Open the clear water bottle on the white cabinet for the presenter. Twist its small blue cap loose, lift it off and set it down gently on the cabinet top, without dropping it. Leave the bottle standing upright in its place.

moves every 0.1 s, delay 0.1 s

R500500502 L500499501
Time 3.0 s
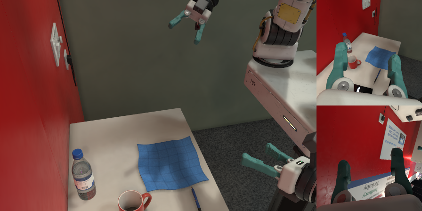C537 R519581445449547428585541466072e582534416 L551604351437517576577527558072e654563322

R500501501 L500501502
R501505501e500506500 L501505502e500506500
R501512501e501513500 L501511502e501512501
R501518502e500520500 L501517501e500519501
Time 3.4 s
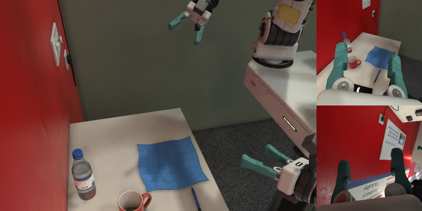C537 R519584445449547428585541466072e582536416 L551606352437517576577527558072e654565322

R500522502e499522501 L500523501e499523499
R500527502e498522501 L500527501e499525498
R500527501e498522501 L500527501e499525498
R500524501e499522500 L500523501e500523499
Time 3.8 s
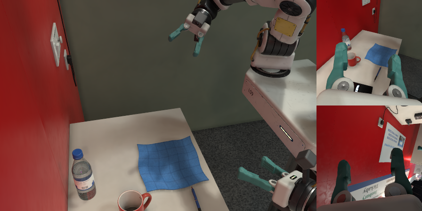C537 R519594445449547428585541466072e581545416 L551617351437517576577527558072e654575321

R500520502e501521500 L500519501e500520500
R501520502e501522500 L501519502e500520501
R501521502e500522500 L501521502e500521500
R500522501e500522500 L500522502e500522500
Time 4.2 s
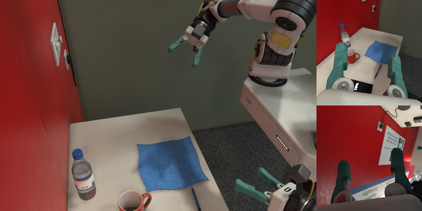C537 R519603445449547428585541466072e581554416 L551626352437517576577527558072e654584321

R500522501e500522500 L500522501e500523500
R500522501e500523500 L500522501e500523500
R501521502e500523500 L500521501e500522500
R500522502e500522500 L500521501e500522500
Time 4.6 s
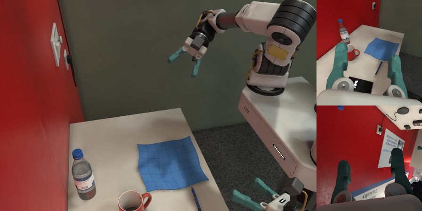C537 R519611445449547428585541466072e581561416 L551634352437517576577527558072e654591321

R500522501e500522500 L501521501e500522500
R500520501e500522500 L501520501e501521501
R501520501e500522499 L500520502e500521501
R501520502e500522500 L500519502e500520500
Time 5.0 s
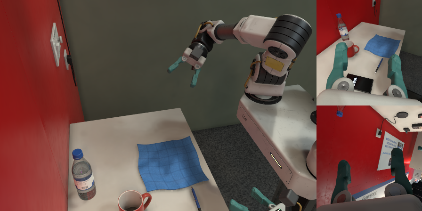C537 R519621445449547428585541466072e581572416 L551644351437517576577527558072e654602321

R500517501e502522499 L500516501e501519502
R500511501e502518499 L501510501e502514502
Re501509499
L501501502
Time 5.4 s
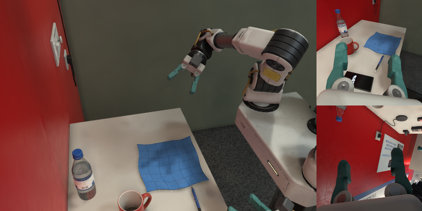C537 R519626445449547428585541466072e582579416 L551648351437517576577527558072e655607322

hold
hold
hold
R499500501500500499500e503498502 L496500501500499500500
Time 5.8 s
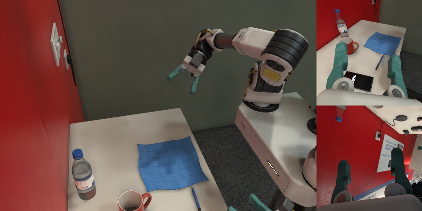C537 R519626445449547428585541466072e582579416 L551649352437517576577527558072e655607322

R498499500500501497500e505496504 L491501502
R496499498499502494500e508494505 L483502504501497499500
R495499496499503491500e506496503 L476503506501495499500
R492500495499504488500 L467505508502493499500
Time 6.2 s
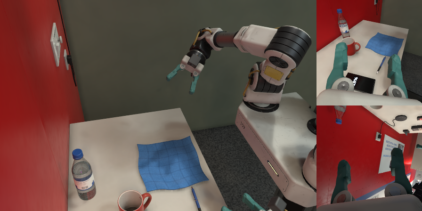C537 R518626444451550429587534464072e584577417 L545650353435517574575525561072e650610318

R490500494500505485500 L460505512502492498500
R489500492500506483500 L454506517502490498500
R488500491500507482500 L451505522502489498500
R488500492500508482500 L453505527503488497500
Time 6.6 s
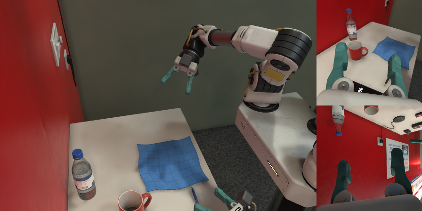C537 R513626440458561433589513456072e584579415 L526652359427516566568521570072e637617310

R488501493500508483500 L454504530503487497500
R489501493501509483500 L456503533503486497500
R489500492502510483500 L456502534503486498500
R490500493502510484500 L457502533503487497500
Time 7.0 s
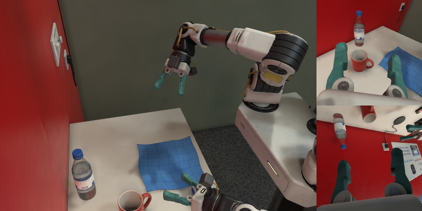C537 R508626436467571439583492445072e582581414 L507654372417516554556515582072e618633307

R489500493502511484500 L456503532503487497500
R489500493502512485500 L455504530503487497500e446542519
R489500493503512485500 L454504529503486498500e445538526
R489501493504512485500 L453504527503487498500e446532532
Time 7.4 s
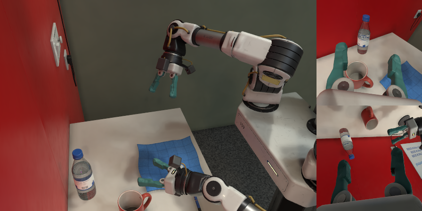C537 R503627433475580446569476432072e578584412 L488656384410518540542509590072e595649314

R489500493504513486500 L452505526504487498500e449526536
R489500493504514487500 L452506526504487498500e451519540
R490500493504514487500 L454507525503488498500e455514543
R490500493504513488500 L458508522502490498500
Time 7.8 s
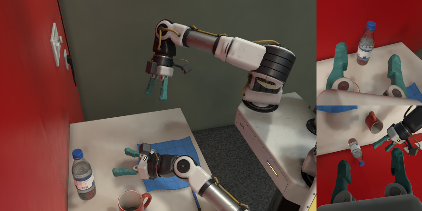C537 R498627430482588456549469419072e574587411 L468658395405520526527503596072e575656330

R491500493504513490500 L462509519502491499500
R493499495504511492500 L470509514502493499500
R495499496503508494500 L477509510501495500500
R497499497501505496500 L485507506501497500500
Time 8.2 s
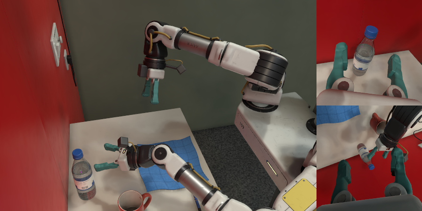C537 R494627427487592463532468411072e571590411 L454663401404521517518501598072e565657343

R499499498501504498500 L491505503
R500499499 L497502501
hold
hold
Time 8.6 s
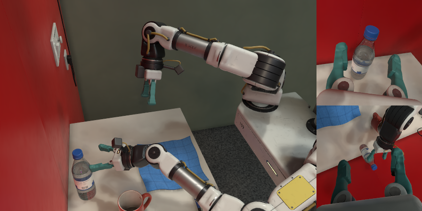C537 R493627426488593464528469409072e570590411 L452665402404521516516500599072e564657345

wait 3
R502499501 L501498500
hold
hold
L502498501
hold
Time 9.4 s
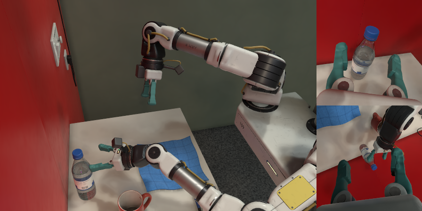C537 R494627427488593464528469409072e571590411 L452664402404521516516500599072e564657345

hold
L498504501
L495510501e496498505
L490519502e494498509
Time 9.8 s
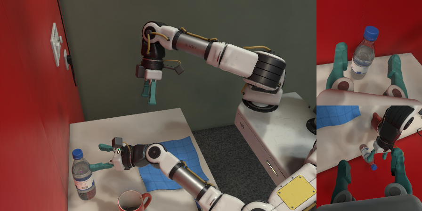C537 R494627427488593464528469409072e571590411 L451665402404521516516500599072e563657346

R501499501 L486525503e493501515
L483530504e492503521
L481530504e490500525
L482527503e490499527
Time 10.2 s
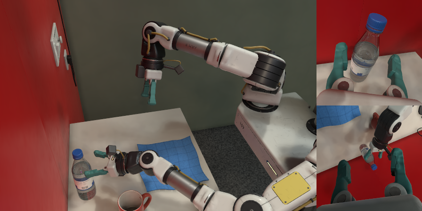C537 R493627427488593464528469409072e571590411 L444676403404521516516500599072e560657354

L484521503e491500528
L486515503
L489510502
L493506501
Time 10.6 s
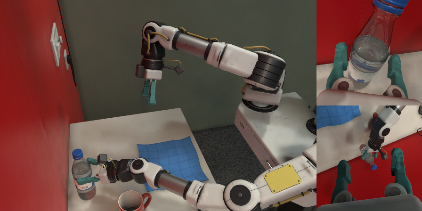C537 R493627427488593464528469409072e571590411 L438684404404521516517500599072e557657362

L497504501
L499501501
hold
hold
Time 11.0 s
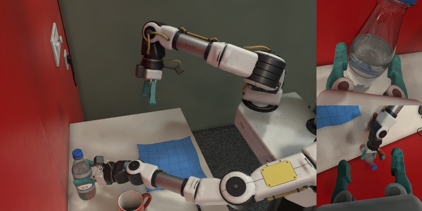C537 R493627427488593464528469409072e571590411 L435686405404521516516500599072e556657367

L502499500500500500478
hold
hold
hold
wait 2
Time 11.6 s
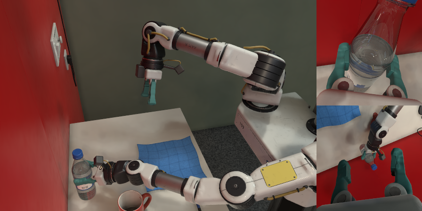C537 R494627427488593464528469409072e570590411 L435686405404521516516500599061e556657367

hold
hold
R500499499501499500500 L502496500
R498500498502498499475 L503493500
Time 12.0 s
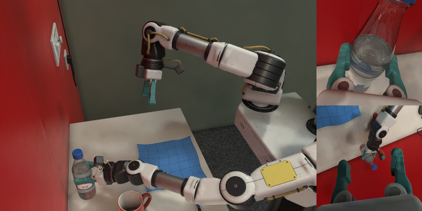C537 R493627427488593464528469409072e570590411 L435686405404521516516500599060e556657367

R495500496505497499500 L504487500
R492500494507496499500 L507483502500502501500
R489500491509494499500 L513481503500506501500
R486500489509493499500 L520483505500509501500
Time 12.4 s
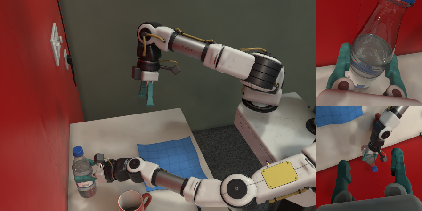C537 R490627425491595471532475409066e567593411 L437682405404521518518500598060e557655360

R485500488510493499500 L527488507500513500500
R485501488510493499500 L532493509500516500500
R485504488510492499500 L537496510500518501500
R485509488509492499500 L539497511500519501500
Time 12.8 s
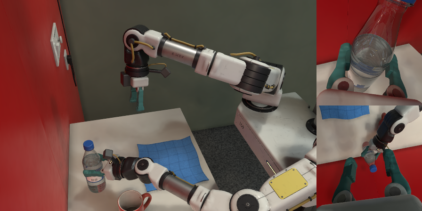C537 R483628420496599485541488410047e560597413 L449679408409522535536500593060e562654346

R486516488508492499500 L540498511500519500500
R487523489506493499500 L539499511500519500500
R489527490505494500500 L535499510500517500500
R492528492504495500500 L530498508500514500500
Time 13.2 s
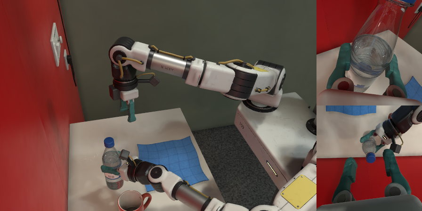C537 R477636415500600496551496414047e554603414 L464679412421521557558500581060e567651335

R495527494503496500500 L522498506500510501500
R497525496 L514498505500507501500
R499521499 L507498503
R500517501 L503497502500502500500
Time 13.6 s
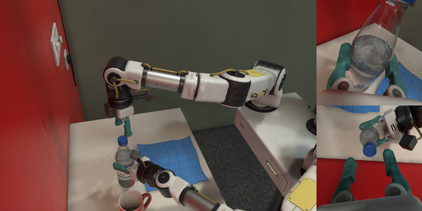C537 R474647413501600499554499416047e553608413 L472679414428521566568500573060e569649332

R501511501
R502506500 L501498501
hold
hold
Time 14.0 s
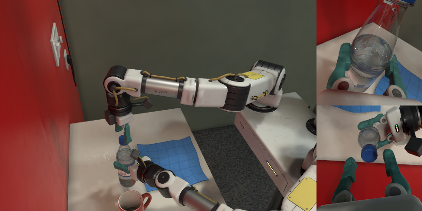C537 R474651413500600499554499416047e553609412 L472679414429521567569500573059e569649332

hold
hold
R501502501
R501504501
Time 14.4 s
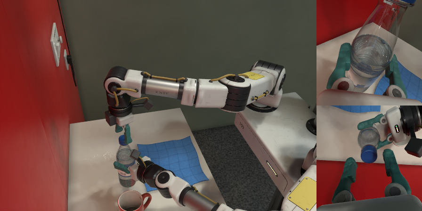C537 R474651413500600499554499416047e553609412 L472679414429521567569500573059e569649332

R501505501
R501505501
R502505501
R502505501
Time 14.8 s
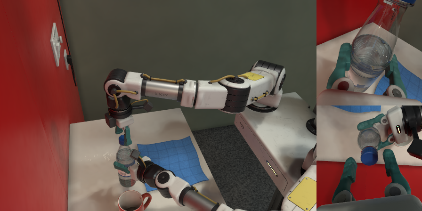C537 R474654413500600499554499416047e553610412 L472679414429521567569500573059e569649332

hold
hold
hold
R501499501501500500473
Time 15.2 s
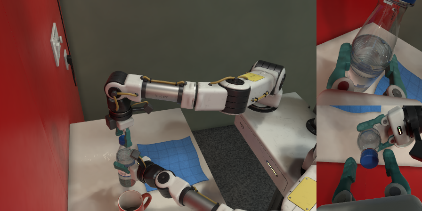C537 R474655413500600499554499416047e553611411 L472679414429521567569500573059e569649332

hold
hold
hold
hold
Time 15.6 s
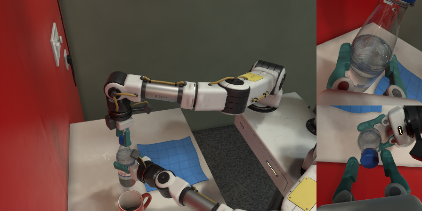C537 R474655413500600500554500416030e553611411 L472679414429521567569500573060e569649332

hold
R502499501499496500500
R502499501499490500500
R502499500500479500500
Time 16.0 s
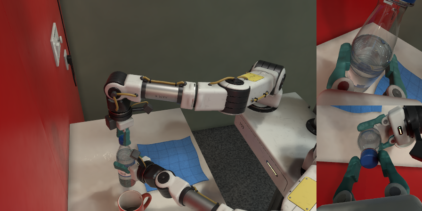C537 R474655413500600500557499418030e553611411 L472679414428521566568501573060e569649332

R502499500500467500500
R501498500500456500500
R501498501500448500500
R502499501499443500500
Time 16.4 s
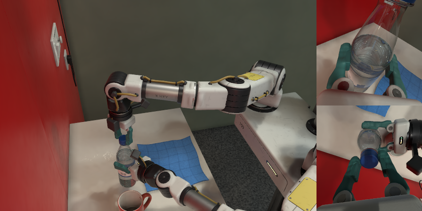C537 R474655412500600500589500454030e553610412 L472679414429521567568500573060e569649332

R502499501499442500500
R502498500500442500500
R502498501500442500500
R502499501500442500500
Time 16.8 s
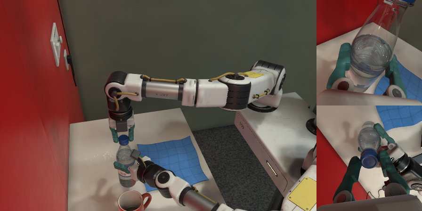C537 R474655413500600500594500534030e554608412 L472679414429521567569500573060e569649332

R502498501500441500500e497499502
R502498501500441499500
R502499501500442499500
R502499501500441500500
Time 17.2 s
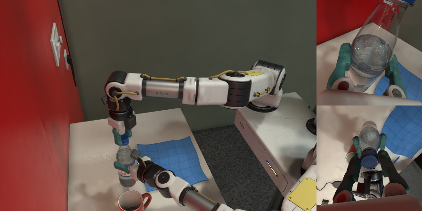C537 R474655413500600500539501592030e554606413 L472679414429521567569500573060e569649332

R502498501500441500500
R502498501501442500500 L501498500
R502498501501442500500
R502498501500441500500
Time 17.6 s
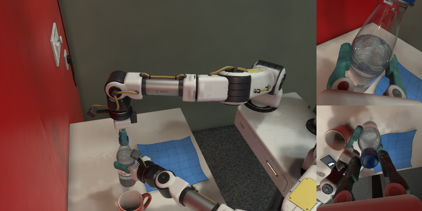C537 R474655412500600499458500591030e554604414 L472679414429521567569500573060e569649332

R502498501500442500500
R502498502501441500500
R501498502501442500500
R501498501500441500500
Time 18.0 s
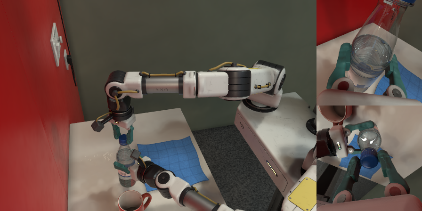C537 R474654412500600500405500530030e554601415 L472679414429521567569500573060e569649332

R502498501500442500500
R502498501500445501500
R502497501500451500500
R502496501500460500500
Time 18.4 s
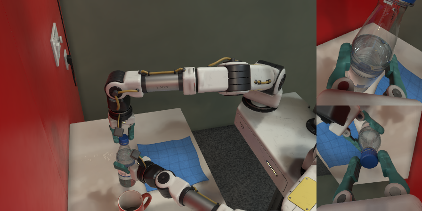C537 R474654413500600500412500453030e554599417 L472679414429521567569501573060e569649332

R501496501500471500500e497501502
R501495501500482500500
R501494501500492500500
R502494501
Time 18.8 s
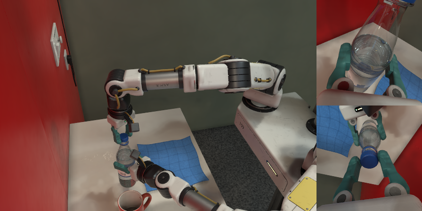C537 R474653413500600500435500424030e554598417 L472679414429521567569500573060e569649332

R502494501
R502493500
R502493500
R501494501
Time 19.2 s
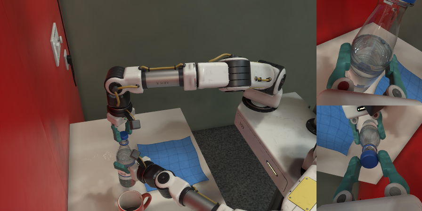C537 R474651413500600500435500424030e554597418 L472679414429521567569500573060e569649332

hold
hold
hold
R501497503
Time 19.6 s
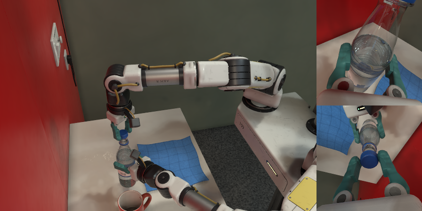C537 R474650413500600500435500424030e554597418 L472679414429521567569500573060e569649332

R500495507 L501498500
R498493517 L497498500500498500500
R496494526500502500500 L492498498500495500500
R494500534500504500500 L483498496500491500500
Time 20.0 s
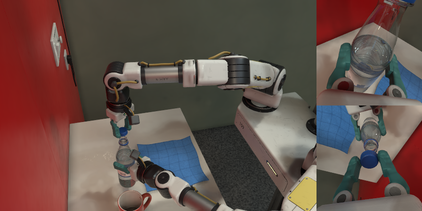C537 R473648417500600500435500424030e552596420 L471679414428521566568500574059e568649333

R492509538500505500500 L474498494500488501500
R493523535500507500500 L467498492500484501500
R494535529500508500500 L462498490500481500500
R496544522500508500500 L460498488500480500500
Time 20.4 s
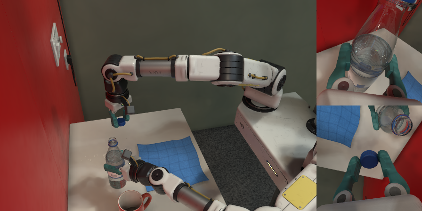C537 R470654431501600500428500430030e548598423 L459679411417521552553500585059e564653341

R497549519500509501500 L461498488500480500500
R498551517500509501500 L464500489500480500500
R498551517500509501500 L468502491500482500500
R498551517500509501500 L476506493500486500500
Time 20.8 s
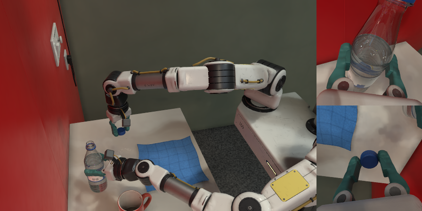C537 R468675439501600499421500439030e543607424 L443679407406521528529500596060e558656356

R498551516500509501500 L484510495500490500500
R498550514500508501500 L491511496500494500500
R499547511500507501500 L496511498500497500500
R500542506500506501500 L500509499
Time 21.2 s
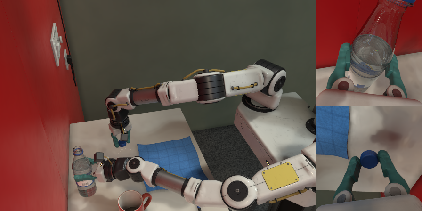C537 R466696445501600500414500449030e538618427 L435684405404521516517500599060e556657366

R501537503500505501500 L502506499
R501528501500503501500 L502502499
R501521499
R501514499500501500500
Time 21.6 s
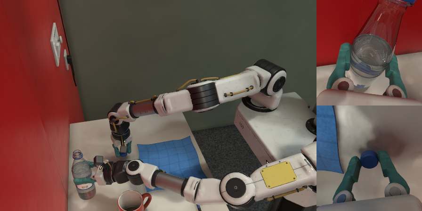C537 R466710447500600500411500455030e536626430 L435686405404521516516500599060e557658368

R501508499
R501504499
R501501499 L502500500
hold
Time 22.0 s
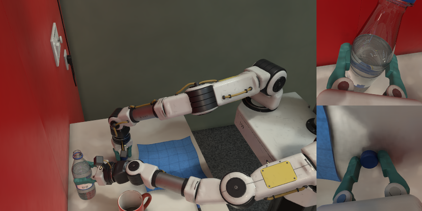C537 R466714447500600500410500455030e536628431 L435686405403521516516500599060e557658368

hold
R501499500500500500500 L501498500500500500500
hold
hold
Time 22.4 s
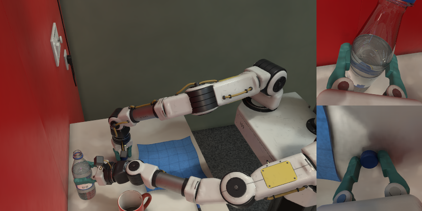C537 R466714447500600500410500455030e536628430 L435686405404521516516500599060e556658368

L502498500
R501499500500500500517 L502499499500500501512
hold
hold
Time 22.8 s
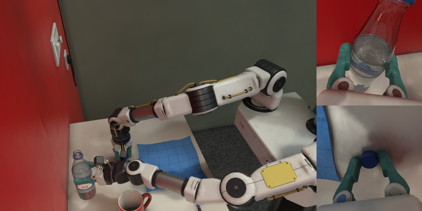C537 R466714447501600500410501455030e536628431 L435686405403521516516500599060e557658368

hold
hold
L502498500500500500500
R502498499 L503498500
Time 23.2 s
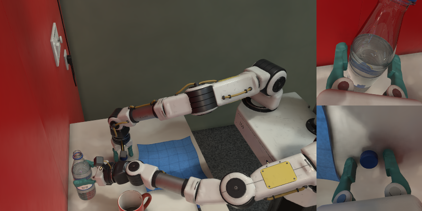C537 R466714447501600500410501455047e536628431 L435687405403521516516500599072e557658368

R502495499 L505498500
R501491499500500501500 L509498499
R501484500499499503500 L514496497e503499479
R502477500499499506500 L520493496499500499500e504495470
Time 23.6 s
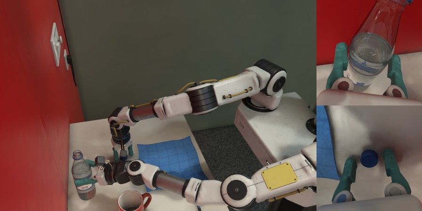C537 R466712446500600500411500455047e537625429 L437686405403521516516500599072e558659363

R503471500499500509500 L526491495499500496500e506491465
R503469500499500512500 L531489495499500493500e507488464
R503469500498500516500 L534488495499500490500
R503470500498500517500 L533488495498500488500
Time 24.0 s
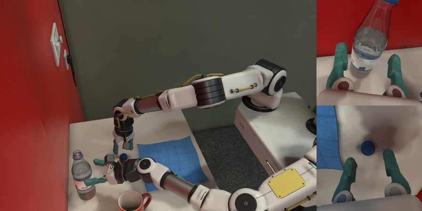C537 R467700447485599498412486455047e542612423 L448683403405527515516500599072e561655348

R503473500498501516500 L530488495498501487500
R503477501499501513500 L524490496498501488500
R502484501499500509500 L517493498498500491500
R502491501500500505500 L510495499499500494500
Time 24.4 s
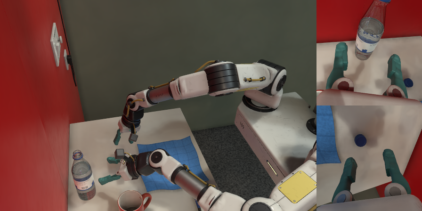C537 R468690447464593496417466456047e548601421 L459679401410542515516500599072e562647339

R501496501500500502500 L505497500
R501498500500500501500
hold
hold
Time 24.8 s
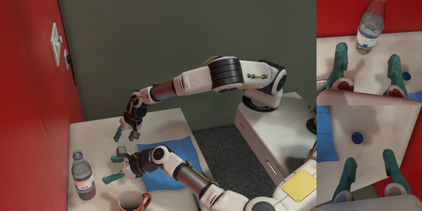C537 R468689447461592495418463456047e549600421 L461678401412545514516500599072e563645338

hold
hold
hold
hold
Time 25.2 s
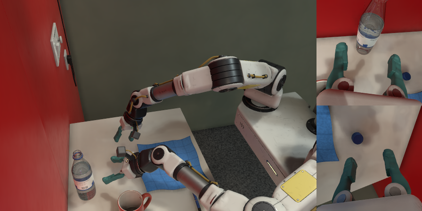C537 R468689447461592495418463456047e549600421 L461678401412545515516500599072e563645338

hold
hold
hold
hold
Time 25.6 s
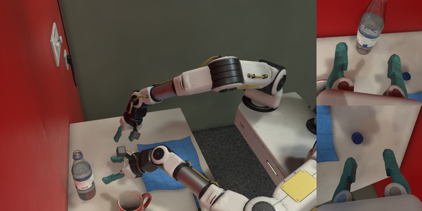C537 R468689447461592495418463456047e549600421 L461678401412545515516500599072e563645338

done
